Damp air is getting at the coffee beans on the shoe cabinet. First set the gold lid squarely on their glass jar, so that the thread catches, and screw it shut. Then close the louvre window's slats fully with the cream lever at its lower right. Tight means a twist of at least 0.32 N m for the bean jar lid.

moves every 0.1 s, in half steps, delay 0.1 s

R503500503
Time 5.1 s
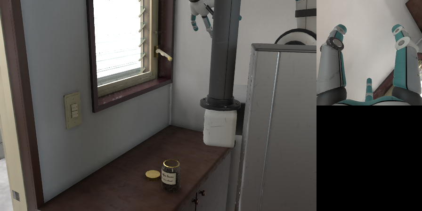C517 R550499539560545566427498568158t500410647i585472647m553573647r447573647l415472647e581430432

R503504501497498499500t500504500i496501500m498497500r502497500l504501500
R499510498495496498500t500507500i493502500m496494500r504494500l507502500
R494518496487494495500t500510500i491503500m494492500r506492500l509503500
R489528494479490491500t500510500i491503500m494492500r506492500l509503500
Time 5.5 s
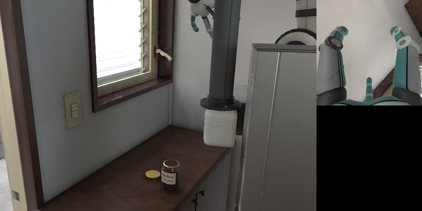C517 R549501538559547565425503566149t500417647i578474647m549567647r451567647l422474647e580430433

R483540490471484488500t500509500i490503500m494492500r506492500l510503500
R476552484463478485500t500506500i490504500m494491500r506491500l510504500
R470564480457472481500t500505500i490504500m494491500r506491500l510504500
R465572478450466480500t500505500i490503500m494491500r506491500l510504500
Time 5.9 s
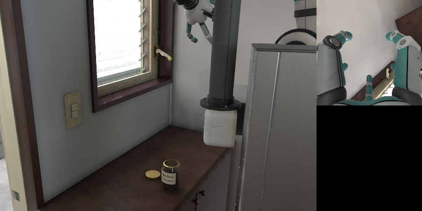C517 R544511535556556561419524553128t500426647i568478647m542558647r458558647l432478647e578431434

R462578477448460480500t500506500i490503500m494491500r507491500l510503500
R462580477449456482500t500507500i489503500m493491500r507491500l511503500
R464580476449454482500t500508500i489503500m493491500r507491500l511503500
R461578475450454484500t500509500i489504500m493491500r507491500l511503500
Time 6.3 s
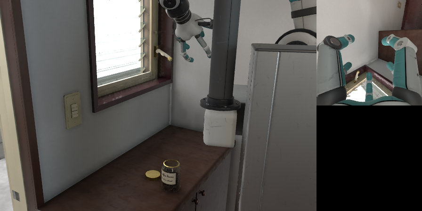C517 R533531528547571552415553505103t500435647i554482647m533546647r467546647l446482647e571432440

R461578475453452485500t500509500i489504500m493491500r507491500l511504500
R462580477453448487500t500509500i495502500m497496500r503496500l505502500
R462580477455446491500t500509500i495502500m497496500r503495500l505502500
R461580475458444492500t500510500i496501500m498497500l504501500
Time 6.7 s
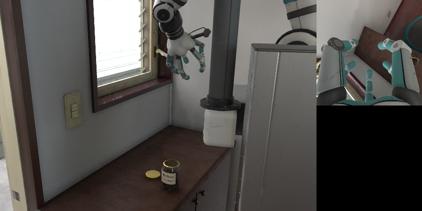C517 R525547523539582542427555461084t500445647i546485647m528539647r472539647l454485647e566433444

R461580475458442494500t500505500
R461580475461442495500t500506500
R462578477464440498500t500504499i495502499m497495499r503496499l505502499
R462578477465438499500t500508498i489504497m493490497r507491497l511504497
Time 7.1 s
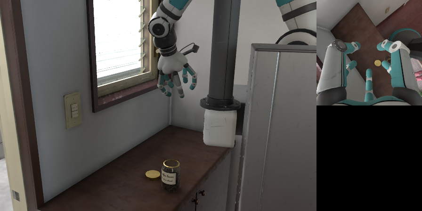C517 R514567515526592529462538416073t500455647i541487647m526535647r474535647l459487647e556438452

R462580477466438501500t500501500i501500500m500500499r500500499l499500500
R462580477467438505500m502503500r498503500
R462580477470436506500i506498501l494498501
R461580475473434509500m502503501
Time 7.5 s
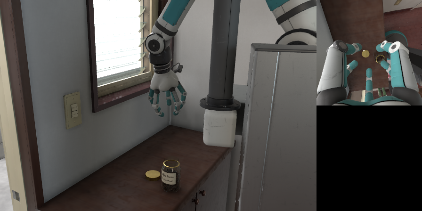C517 R504585509514598515507514401070t500456647i541487647m525534646r475534646l459487647e547444459

R462580477476436510500r499501501
R467582479479440511500
R473588483483450511500
R482596488489460509500
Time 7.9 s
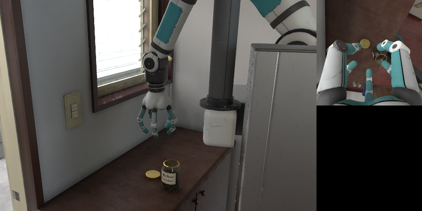C517 R496604504503600503548501412072t500456647i542487647m526536647r474536647l458487647e537455468

R491596493494470507500
R498592496497480503500
R502572499499488503500
R503548501501494502500
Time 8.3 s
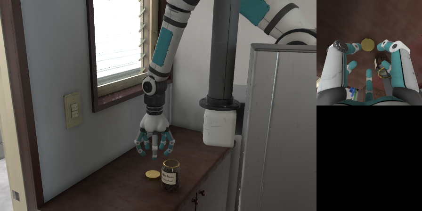C517 R494623503501600500563500422072t500456647i542487647m526536647r474536647l458487647e528468475

R503524501501498502500
hold
R503500501
hold
hold
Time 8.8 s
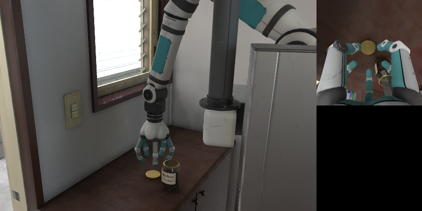C517 R494627503500600500563500423072t500456647i542487647m526536647r474536647l458487647e527470476

hold
hold
R505498502
hold
R503500503
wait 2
R501512502t500502500i498500500m499499500r501498500l502500500
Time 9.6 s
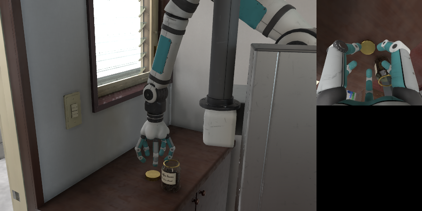C517 R494627503500600500563500423072t500456647i542487647m526536647r474536647l458487647e527470477

R499526503t500504499i495501499m497496499r504495499l505501499
R497548503t500502500i499500500m499499500r501499500l501500500
R497562503
R500560500
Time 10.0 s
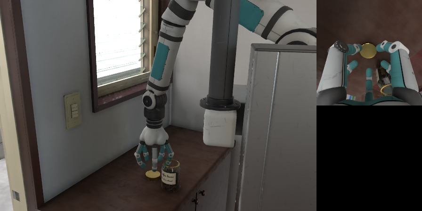C517 R493636503500600500563500423067t500458647i540487646m525534646r476533647l460487646e523479479

R502548499
R503532501
R503520501
R503510501
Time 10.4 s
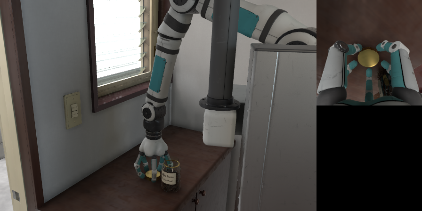C517 R493644503500600500563500423068t500458647i540487646m525534647r475534647l460487646e521485481

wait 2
Rt500504500i497501500m498497500r502497500l503501500
Rt500507500i494502500m496495500r504494500l506502500
Rt500510500i491503500m494492500r506492500l509503500
Rt500506500i490504500m494492500l510504500
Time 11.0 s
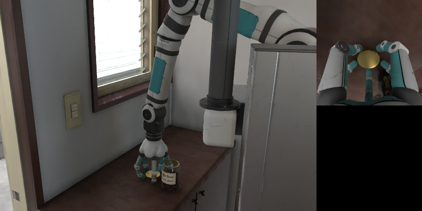C517 R493645503500600500563500423059t500463647i537488647m523531647r478531647l463488646e521486481

Ri495502500m497496500r501498500l505502500
Rt500507497i493502497m495493497r506492496l507502497
Rt500520491i477508488m485479488r516478487l524508488
Rt500530484i464512477m477468476r524467476l537512477
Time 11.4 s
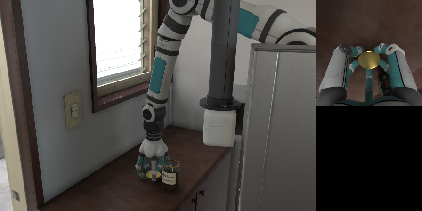C517 R493645503500600500563500423053t500466647i532489647m520528647r479529647l467489647e521486481

Rt500533481i460513472m474465471r526464471l541513472
Ri461513473
Ri462514474r526464471
Rt500531482
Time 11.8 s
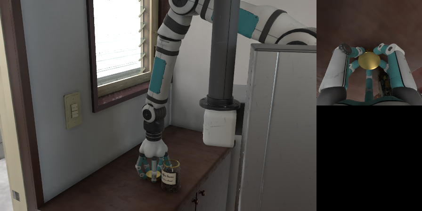C517 R493645503500600500563500423050t500468646i530490645m520527646r480528646l469490646e521486481

hold
R503494501
R503484501
R504464500
R506442500
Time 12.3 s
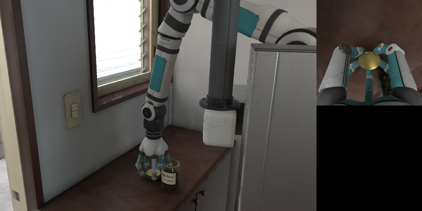C517 R493641503500600501563500423050t500468646i530490645m520527646r480528646l469490646e522482480

R506422498
R506406498
R508400494
R513404490500498500500
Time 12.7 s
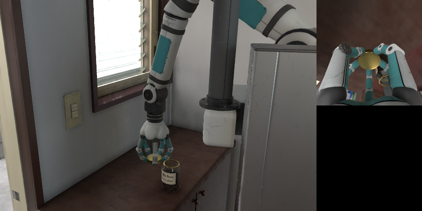C517 R494621502500600501563501423050t500468646i530490645m520527646r480528646l469490646e529466474

R524420479501498502500
R541442463504500505500
R554466452508500508500
R559488445508500508500
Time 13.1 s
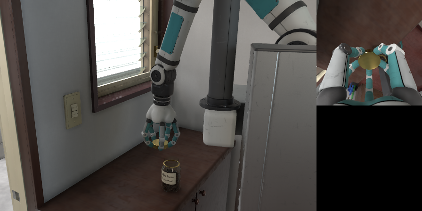C517 R502607494496600505564506423050t500468646i530490645m520527646r480528646l469490646e539452465

R554502452508500508500
R540510466
R524518479502500504500
R511526491
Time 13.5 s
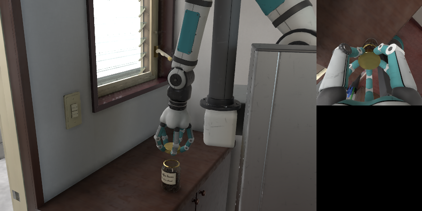C517 R510608486492599508563512424050t500468646i530490645m520527646r480528646l469490646e541449462

R504526500
R502518504
R501510502t500531483i463515475m473466472r526463471
hold
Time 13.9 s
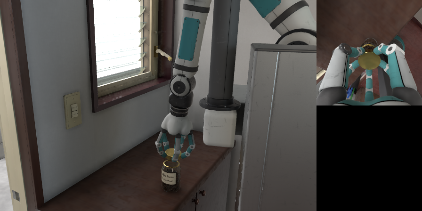C517 R510613486491599508563512424050t500468646i530490645m520527646r480528646l469490646e538452465

hold
hold
R502504504
R500510506
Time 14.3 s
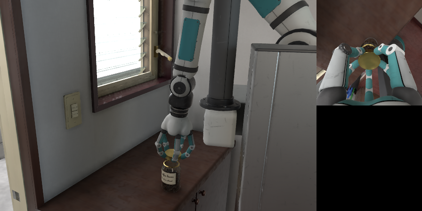C517 R510614486491599508563512424050t500468646i530491645m519528646r479527646l469490646e537453465

R502512504
R501510502r527464472l540514472
R502508504
R500504504
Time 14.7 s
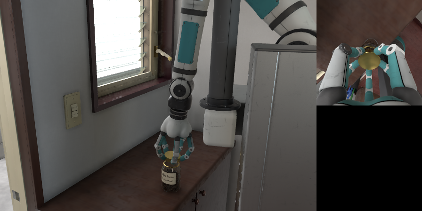C517 R510616486491599508563512424050t500469646i530491645m519528646r479528646l468490646e536455467

R500502506
R500502506499500498500
R500502506497500493500
R498504505492500490500
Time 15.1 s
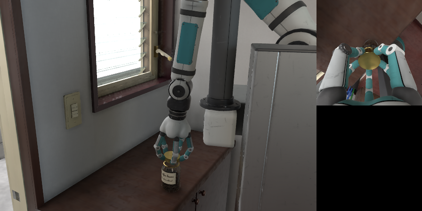C517 R509616487493599508563511423050t500469646i530491645m519528646r479528646l468490646e535455467

R497508503488500492500
R499510503488500492500i463513475m475465471l540514472
R502516504493500494500
R503518503
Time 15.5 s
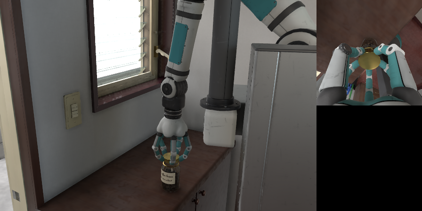C517 R509619487500600500564500423050t500469646i530490645m519527646r480528646l469490646e533458469

R504512500499500498500
R504514500
hold
Rt500531482i461513474m475465472l540512473
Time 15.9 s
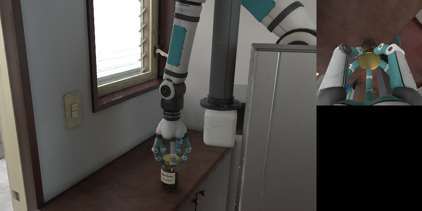C517 R508619487501600500564500423050t500469646i530490645m519527646r480528646l469490645e533459470

hold
hold
R504514500500526500500
R506516500500556500500
R506516500500580500500
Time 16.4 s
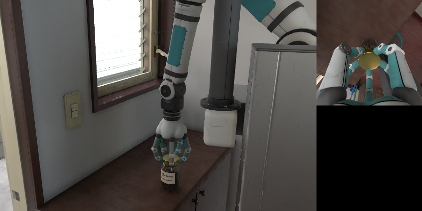C517 R509619487500600500547500412050t500469645i530489645m520527646r480528646l469490645e533459470

R506518500499598498500
R506518500499604498500
R506520500500606500500
R506520500500606500500
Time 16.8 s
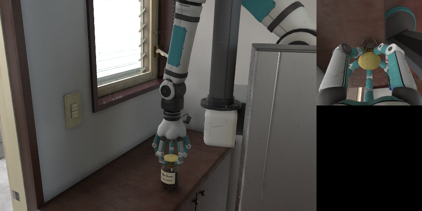C517 R509619487500600500473500404050t500469645i530489645m520527646r481528646l469491645e533459470

R506522500499606498500
R506522500499606498500
R506524498499606498500
R506524498501606497500
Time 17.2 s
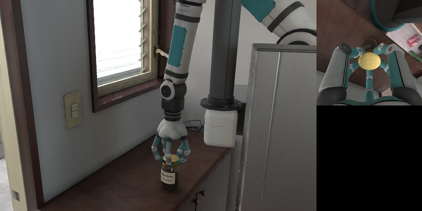C517 R509620487500600499412500452050t500469645i530489645m520527646r481528646l469491645e533459470

R506524498501606497500
R506524498500606500500
R506524498500606500500
R506524498499606498500
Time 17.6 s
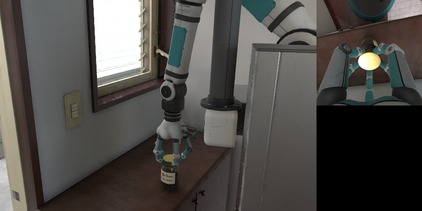C517 R509620487500600500405500530050t500469645i530489645m520526645r481528646l469491645e532459470

R504524498499606498500
R504524498499604498500
R504524498499602498500
R504524498499602498500
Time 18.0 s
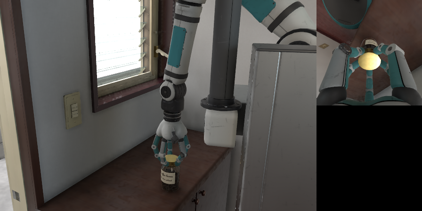C517 R509620487500600499454501589050t500469645i530489645m520526645r481528646l469491645e532460470

R504524500499602498500
R504524500500600500500
R504524500500600500500
R504524500499586498500
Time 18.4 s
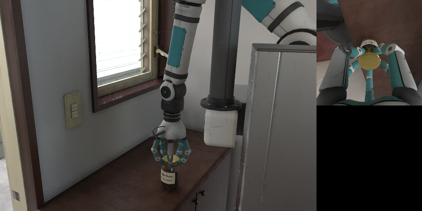C517 R508620487500600500519500598050t500469645i530489645m520527645r481528646l469491645e532460470

R504524500499566498500
R504524500499542498500
hold
hold
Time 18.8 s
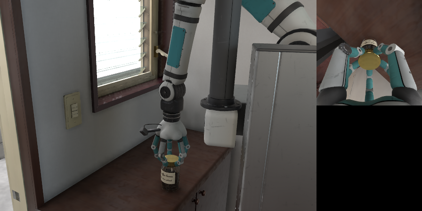C517 R508620487501600500557500582050t500469645i530489645m520527645r481528646l469491645e532460470

R504512500
R504502500500500500500
R501488502502500504500
R495474504504496505500
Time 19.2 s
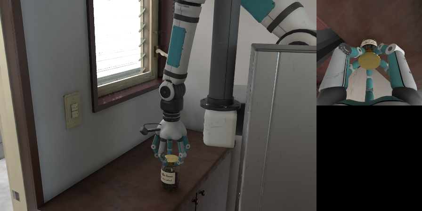C517 R508619487500600500557500582050t500469645i530489645m520527646r481528646l469491645e533459469

R487474510508492510500
R476486516511488515500
R472492520511488517500
R472492520512488514500
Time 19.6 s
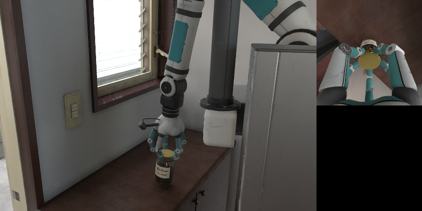C517 R502615490490599507551499586050t500469645i530489645m520527646r481528646l469491645e535456467

R474494520512488514500
R468496522514484518500
R458498528517482521500
R451500533520480522500
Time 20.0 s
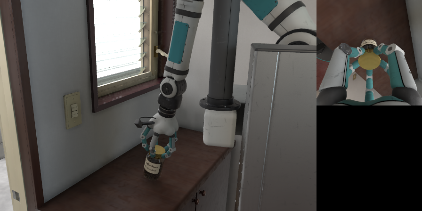C517 R495614494479596516542495590050t500469645i530489645m520527646r481528646l469491645e534456466

R448502537523480523500
R446504538524480522500
R446508538524482522500
R446512536524482522500
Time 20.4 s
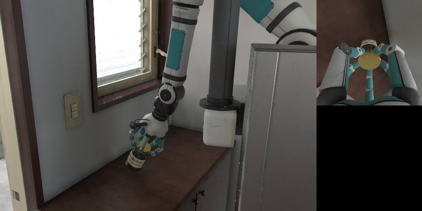C517 R482615502460588527530485594050t500469645i530489645m520527646r481528646l469491645e531461469

R446512536526484520500
R453512533522486517500
R461512527520488516500
R472516520514492512500
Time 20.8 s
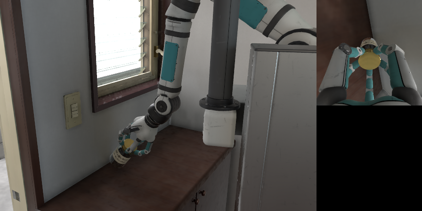C517 R470618509445576535522472594050t500469645i530489645m520527646r481528646l469491645e525470473

R478520516507496506500
R484520513503498503500
R489520511
R491520510
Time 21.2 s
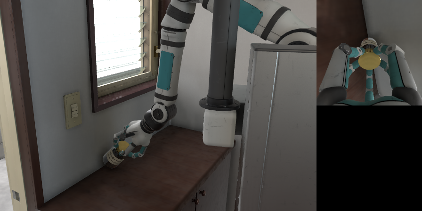C517 R464622513441572537520468593050t500469645i530489645m520527646r481528646l469491645e521477475

R489516511
R486522512
R480528515
R479528517490512506500
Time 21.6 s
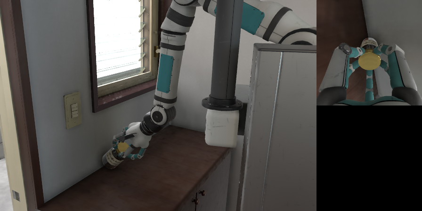C517 R464623513441571538520468592050t500469645i530490645m520527645r480528646l469491645e520480476

R479526517476528514500
R479524517469536519500
R478524516467538520500
R478524516467540520500
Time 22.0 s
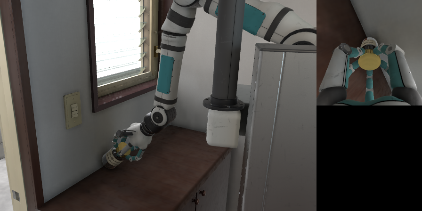C517 R464624513441571538546491589050t500469645i529489644m521527645r481529646l469492645e520481477

R478524516467540520500
R478524516476528514500
R480522515487512505500t500530483i464518476m470469474l541505475
hold
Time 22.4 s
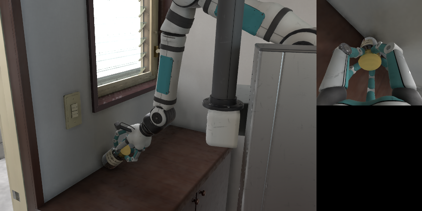C517 R464624513441571539562509578050t500469645i527483644m526522644r488532645l468498643e519481477

hold
R476522516488510507500
R475524519479522513500
R477526518478526514500
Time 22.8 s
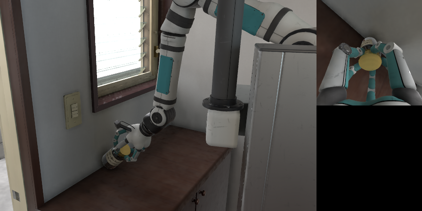C517 R464624513441571538567517572050t500469645i526481643m529520644r491533644l469500642e520481477

R476524516479524513500r515460475l539500478
R478524516484516509500
hold
hold
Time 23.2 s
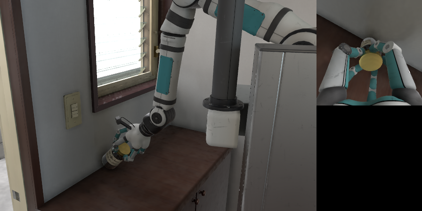C517 R463624513441571538573527563051t500469645i526478643m532518643r495533642l471502641e520481477

R479526517489512505500
R477528518480522510500
R477528518478526514500
R479530517479526513500
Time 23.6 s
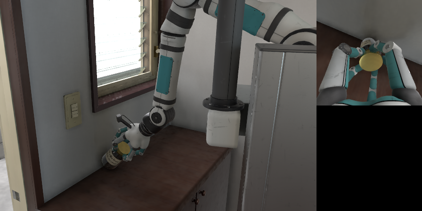C517 R463624514440571538578538550051t500470645i526478643m532518643r495533642l471502640e520481477

R479530517485516506500r511459477l537497481
hold
hold
hold
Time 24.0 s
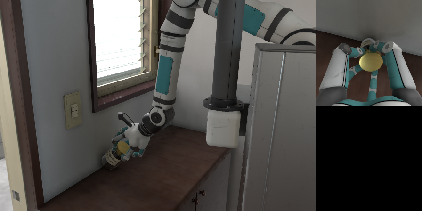C517 R463624513441571538579543543051t500469645i526478643m532518643r495533642l471502640e520481477

hold
R480530519491510504500
R478532520484518509500
R480532519482520510500
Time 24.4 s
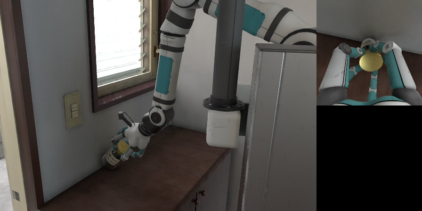C517 R462624514441571538580547538051t500469645i526477643m533517643r496533641l472502640e519481477

R479532517484520509500
R479532517487514505500r506459479l535495483
hold
hold
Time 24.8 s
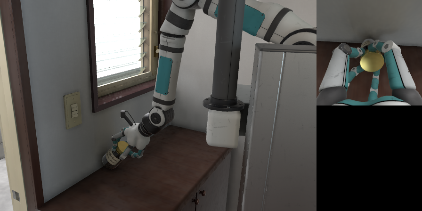C517 R462625514441571538580554526053t500470645i525475643m537514642r501534640l474506638e519482477

hold
hold
hold
R488522512
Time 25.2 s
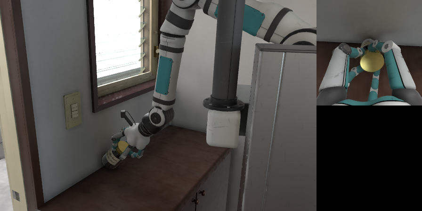C517 R462625514441571538580554525053t500470645i524475643m537514642r501534640l474506638e519482477

R494512507
R504496500
R517480493
R527472487498500496500i467527475r507459478l536495480
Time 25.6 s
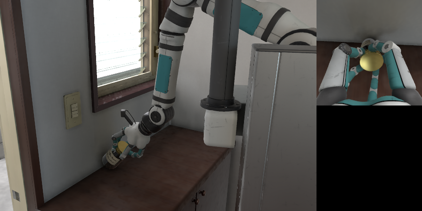C517 R463624514441572537581553525052t500469645i525476644m534516643r497534642l472504642e520480476

R538468478501496491500i467525476m463475476r511460476l537498478
R547474472499492483500m465474475r514460474l538500475
R551480472499488477500
R555484471497484471500i467524476r514460473l539501474
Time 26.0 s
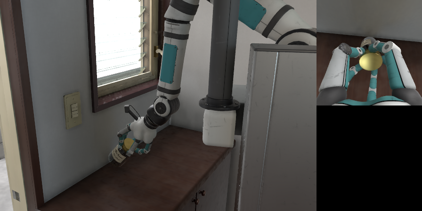C517 R471618508447578535585545528051t500469645i525477644m532517644r495533644l471502643e524471473

R558486467496482469500i467523476m466473475r515460473l538501475
R558486467494480470500
R559488469491480469500i467523477m466473476r515460473l538502475
R559492469491480469500
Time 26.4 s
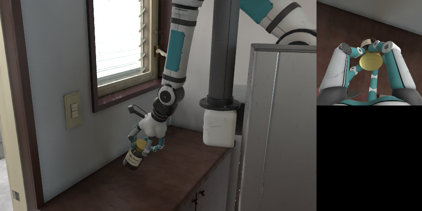C517 R484615501463589525588526539052t500469645i525477644m533517644r496534643l471503642e530462469

R557496470492480471500
R548498476492484475500
R538500482492486480500
R535502485493488483500t499529483i467522477r513460473
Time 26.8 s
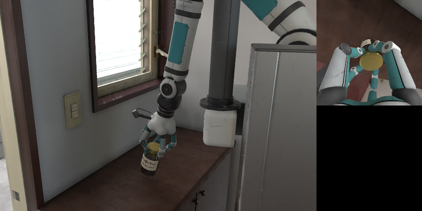C517 R496614493481597515585509551052t500469645i525476644m534516644r498534643l472504642e534456466

R540502486490486482500
R546502481486484478500
R544504482485484480500
R537506485487486484500
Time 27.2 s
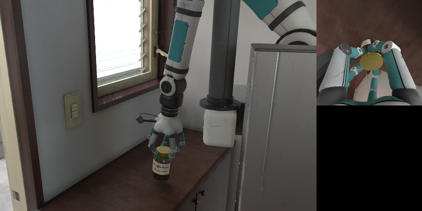C517 R505615489494600504580502561053t500469645i524476644m535515643r499534643l472504642e535456467

R526510489491492489500t499529484i467523478r513461474l536501476
R513516495496496495500
R506514500499498498500
R503506501
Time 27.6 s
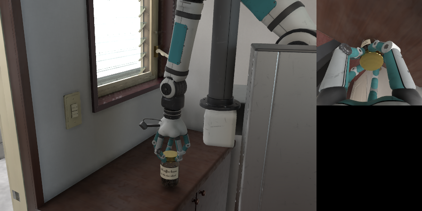C517 R508618487500600500577500564053t500470645i524475644m536515643r500534642l473505641e533458469

hold
hold
hold
hold
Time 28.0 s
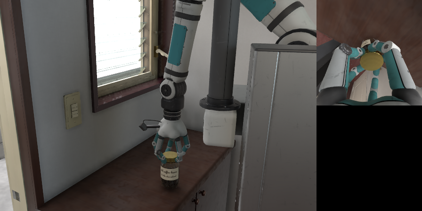C517 R508618487500600500577500564053t500470645i524475644m536515643r501534642l473506641e533458469

R503502501501500502500
R504506498503500501500
R505510496505500502500
R505512496505500502500
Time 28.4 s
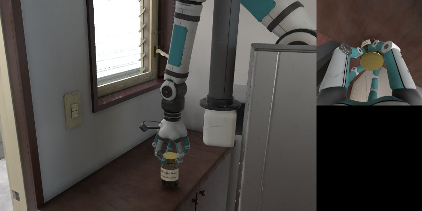C517 R509620486499600503577499564053t500470645i524475644m536515643r501534642l473506641e532459468

R506510498503500501500
R503510501t499522489i472515484m472477482r512469481l527501484
Rt500508497i490507497m489492497r504488496l510500496
Rt500499500i500501500m499501500r499500500l500500501
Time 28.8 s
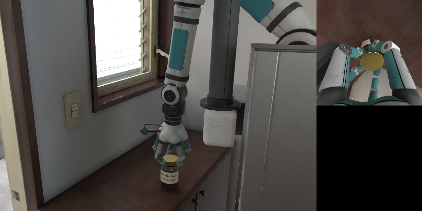C517 R509622486498600504577499564055t500469645i524474644m538513643r502535641l474507640e531460469

Ri501501500m499502501r498500501l499499501
Rr498500500l499499500
Rt500499500i500501500m498501500r498500500l499499500
Rt500497500i502501500m499502500r497501500l497498500
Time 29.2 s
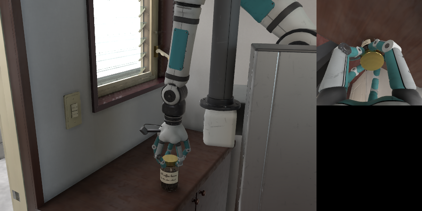C517 R509622486498600504577499564058t500467646i527473644m539516644r500537642l472506641e531460469

Rt500492500i507502500m500507500r491506501l490493502
Rt500488500i514506501m494519502r478504503l484488503
Rt500490501i514506502m496517502r481504504l487486504
Ri510507502m493513502r484499503l493488503
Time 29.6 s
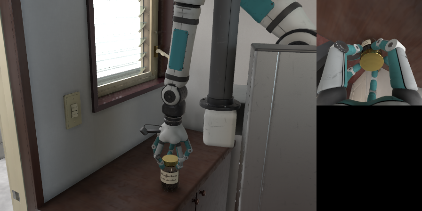C517 R509622486499600504577499564073t500456646i538479645m534531645r483540645l459495644e531460469

Ri505506501m494505501r491497501l498492502
Rm495503501l499495501
Ri501503500m497501500r497498500
hold
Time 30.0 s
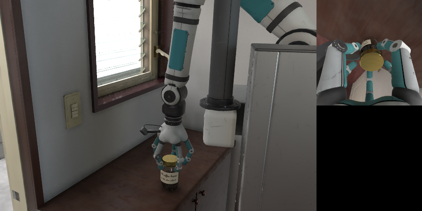C517 R509622486499600504577499564076t500454647i543485646m528537646r473537646l456486646e531460469

Ri501501500m499500500
hold
Rt500498500i502500500m500502500r499502500l498499500
R503490503t500495500i505498500m503504500r497504500l495498500
R502474504t500491500i508497500m505507500r495507500l492497500
R502452504t500490500i510497500m506509500r493509500l490497500
R502434506503500501500
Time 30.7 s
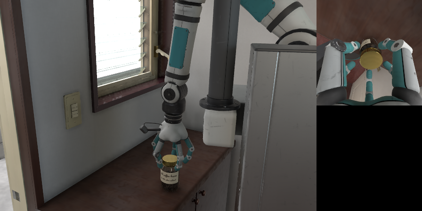C517 R509618486499600504577499564087t500448647i549484646m530542647r470542646l451484647e534456466

R502428514504498505500t500496500m503504500r497504500
R501432528504494509500l498499500
R500444552510490513500
R500454574516486517500
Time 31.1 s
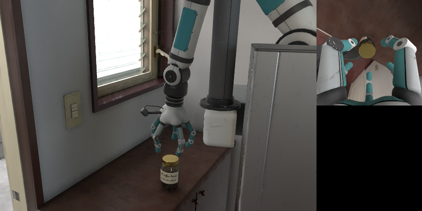C517 R508604489495600507576500566099t500442647i554482646m534547647r466547646l445483646e543447462

R504456587520484518500
R508456588524484516500
R511468563520488511500
R510484535511494506500
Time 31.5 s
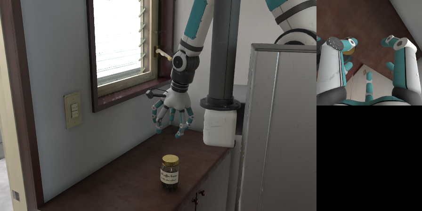C517 R508593508480596521567498574100t500442647i555482646m534547647r466547646l445482647e554442461

R507492523505496502500
R507494523505496502500
R509492522505496502500
R508492520505496502500
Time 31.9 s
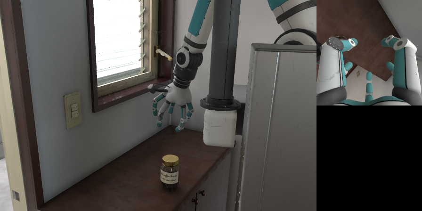C517 R508591513477594526565495576100t500442647i555482646m534547647r466547646l445482647e555441461

R508492520505496502500
R509492522505498502500
R510492524505498502500
R510492524506496504500
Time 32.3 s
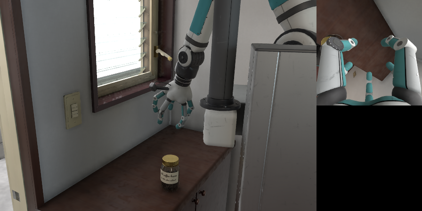C517 R508589516476592529563492577100t500442647i555482646m534547647r466547646l445482647e557441461

R510490528508494503500
R510482546512490504500
R510476561519488503500
R510470572525486503500
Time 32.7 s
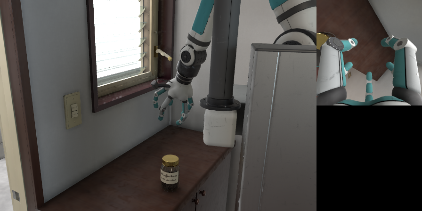C517 R509586524472589536559486580100t500442647i555482646m534547647r466547646l445482647e559441463

R512466580530486500500
R512464586532484498500
R513466588533484495500
R512468586534486492500
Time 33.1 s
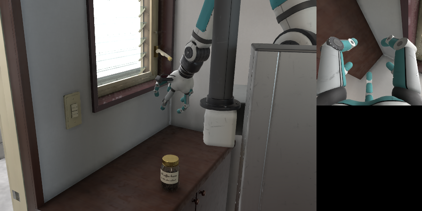C517 R510578541467580551549468581100t500442647i555482646m534547647r466547646l445482647e561441465

R509470583533486491500
R508472581534486488500
R507474579534488488500
R508474577533490486500
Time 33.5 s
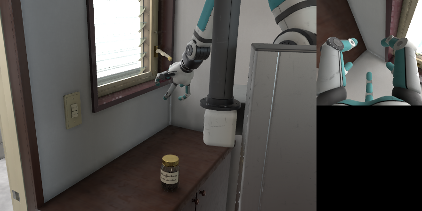C517 R511572558467569564538447576100t500442647i555482646m534547647r466547646l445482647e561443469

R508474577532490484500
R508476577532492482500
R508478577531492481500
R506478578531494481500
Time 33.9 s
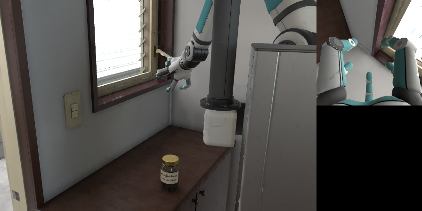C517 R512565577469554579523424561100t500442647i555482646m534547647r466547646l445482647e559449477

R506480576530496479500
R504484572530496479500
R507484569528496480500
R510486561526498478500
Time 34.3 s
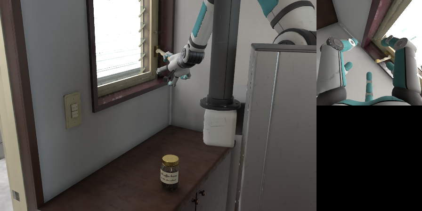C517 R512560594474539588507410542100t500442647i555482646m534547647r466547646l445482647e557455484

R510488550521500483500
R508490536516502487500
R507492523511502491500
R505498513507500495500
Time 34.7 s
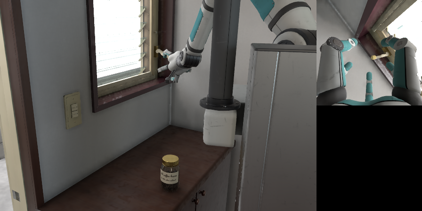C517 R514557604478530593496405529100t500442647i555482646m534547647r466547646l445482647e556459488

hold
R503500501
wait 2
Rt500503501i499500501m499499501r501499501l501501501
Rt500518504i495502504m496495504r504496505l506503504
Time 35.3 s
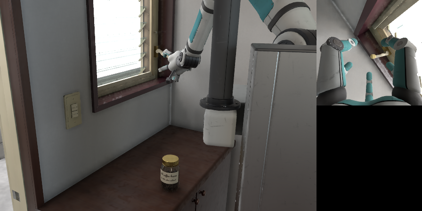C517 R514557605478527594494404527099t500443647i555482647m534547647r466547646l445482647e556460489

R503500501t500541503i484508508m489486508r512486508l516509508
Rt500560494i477511508m485480508r517481508l522513508
Rt500565479i477511505m485480505r517480505l522513505
Rt500544480r511487501
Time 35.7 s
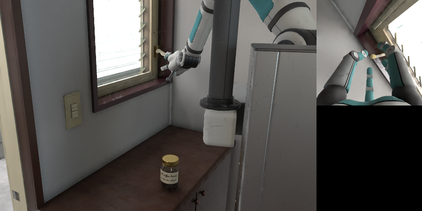C517 R514557605478527594494404527037t500503645i537491656m522531656r480532656l462493656e556460489

Ri492504500r506493500l508504500
Rt500505497i491503498m495494499r505494498l508502498
Rt500494505i488503491m494491492r506491492l509501493
Rt500487509i491500477m496494478r503492478l509498478
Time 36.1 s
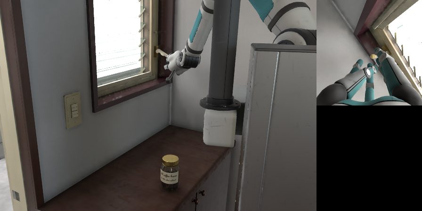C517 R514557605478527594494404527031t500522633i523497653m514520654r488521654l475498654e556460489

Rt500483511i500496462m500499461r498498462l502495462
Rt500481511i506495464m505507461r494506461l494493461
Rt500484510i509495479m503508473
Rt500491505m502505491r498504490
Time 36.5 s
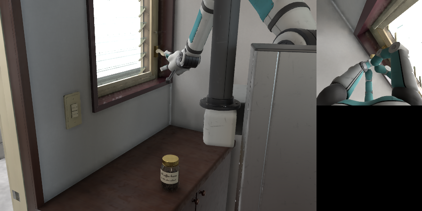C517 R514557605478527594494404527017t500505644i520494615m513518615r486518615l479494615e556460489

Ri505498497m502503497r498503497
Ri503499497l498500499
R502500506i502500497
R498500516r500500499
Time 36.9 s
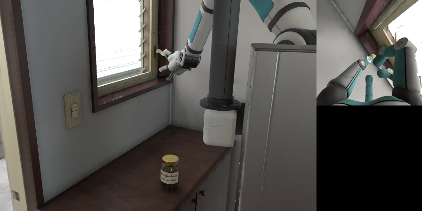C517 R514557605478527594494404527020t500500646i526492609m516522609r484522609l474492609e556460489

R494502533
R491502551
R488502564
R485502569
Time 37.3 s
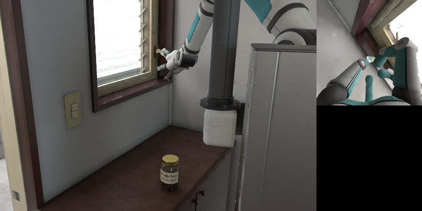C517 R511557616478527594494404527020t500500646i526492609m516522609r484522608l474492608e555465493

R486500564
R490498554
R496492538
R503484518
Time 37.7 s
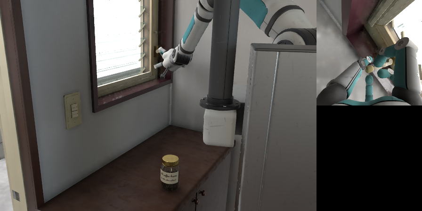C517 R508557628478527594494404527020t500500646i526492609m516522609r484522608l474492608e554472498

R509474501
R511466495
R511462495
R513452495
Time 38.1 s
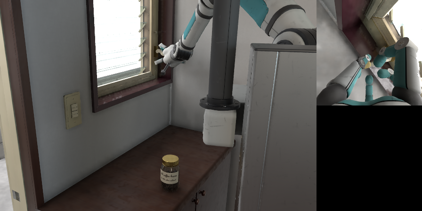C517 R509552628478528593493404527027t500490651i526492609m516522609r484522608l474492608e555469496

R517446493t500508496
R517446495
R514448496t500519492
R508452499t500523491
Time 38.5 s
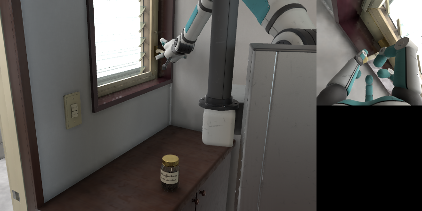C517 R510546627478529593494404528034t500479655i526492609m516522609r484522608l474492608e557465494

R505452502t500527488
R503450503t500528488
R500446504t500531486
R495444509t500531485
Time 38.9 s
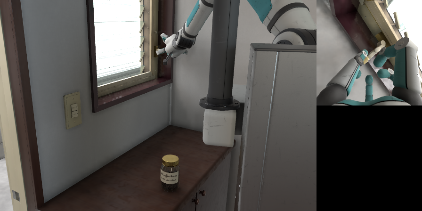C517 R511539627478529593493404529032t500482654i526492609m516522609r484522608l474492608e558461491

R491444510t500531484
R494450507t500530483
R496456506t500531482
R498458505t500533480
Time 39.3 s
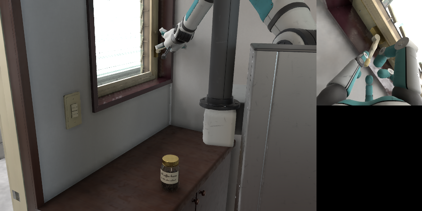C517 R509534628478530593493405529029t500486653i526492609m516522609r484522608l474492608e558460490

R499460503t500534479
Rt500536476
Rt500536476
R500470500t500536475
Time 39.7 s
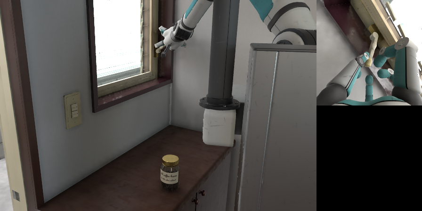C517 R509533628479530593493405529028t500488652i526492609m516522609r484522608l474492608e558460490

Rt500536474
R502472499t500536474
R505480496t500536474
R509492490t500535474
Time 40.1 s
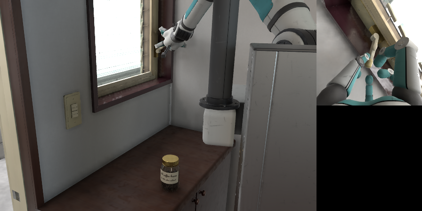C517 R509534628478530593493404529026t500491650i526492609m516522609r484522608l474492608e558460490

R516510480t500534474
R523520462t500533475
R528514436t500531474
R528504412t500524479
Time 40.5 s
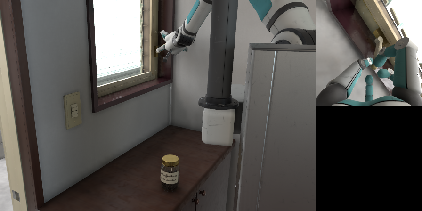C517 R512537622478527594494404526033t500519632i526492609m516522609r484522608l474492608e559457488

R526514402t500501500
R525522405t500480518
R524520412t500476520
R521516431t500481514
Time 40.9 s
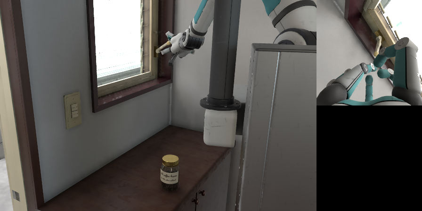C517 R517538601478526594494404526027t500510640i526492609m516522609r484522608l474492608e562448478

R518512454t500490507
R511510474
R507506491t500498501
hold
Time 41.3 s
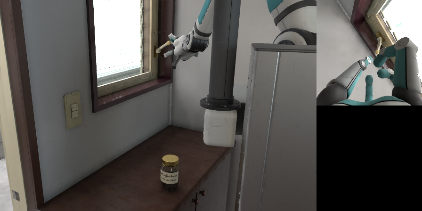C517 R519539594478527594494404526020t500500647i526492609m516522609r484522608l474492608e563446474

hold
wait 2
R503502501
R504504500
hold
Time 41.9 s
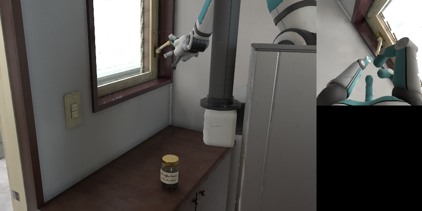C517 R519540594478527594494404527020t500500647i526492609m516522609r484522608l474492608e563446475

hold
R503500503
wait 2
Rt500489504i502499509m502502509r498502509l498499509
Rt500461510i517494529m510514529r490514529l484494529
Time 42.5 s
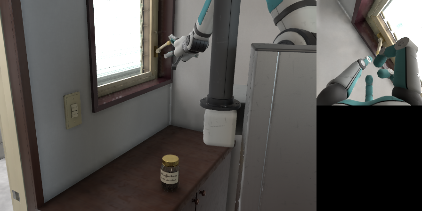C517 R519540594478527594494404527022t500498648i526492610m516522610r484522610l474492610e563446475

Rt500437507i542486538m526535538r474536538l458486538
Rt500429497i550484528m531543528r469543528l450483528
Ri543486510m527537510r473537510l457486510
Rt500470491i524492499m515520499r485521499l476492499
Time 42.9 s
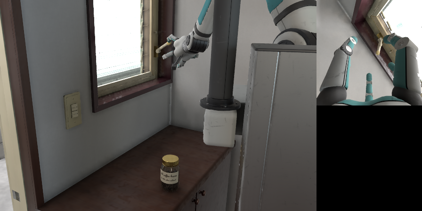C517 R519540594478527594494404527142t500423652i576475649m547565649r453564648l425475649e563446475

Rr494509498
Ri503499499
hold
Rm500501500
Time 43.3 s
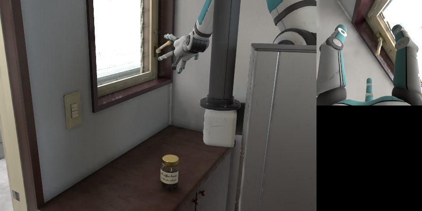C517 R519540594478527594494404527158t500410647i585472647m553572647r447573647l415472647e563446475

hold
hold
hold
hold
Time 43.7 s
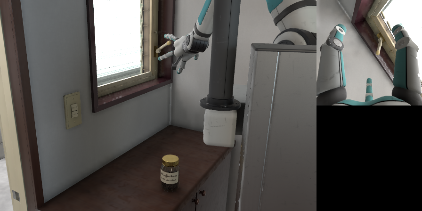C517 R519540594478527594494404527158t500409647i585472647m553573647r447573647l415472647e563446475

hold
hold
hold
hold
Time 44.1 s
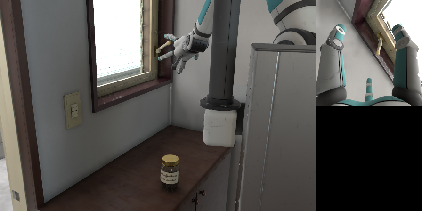C517 R519540594478527594494404527158t500409647i585472647m553573647r447573647l415472647e563446475

done
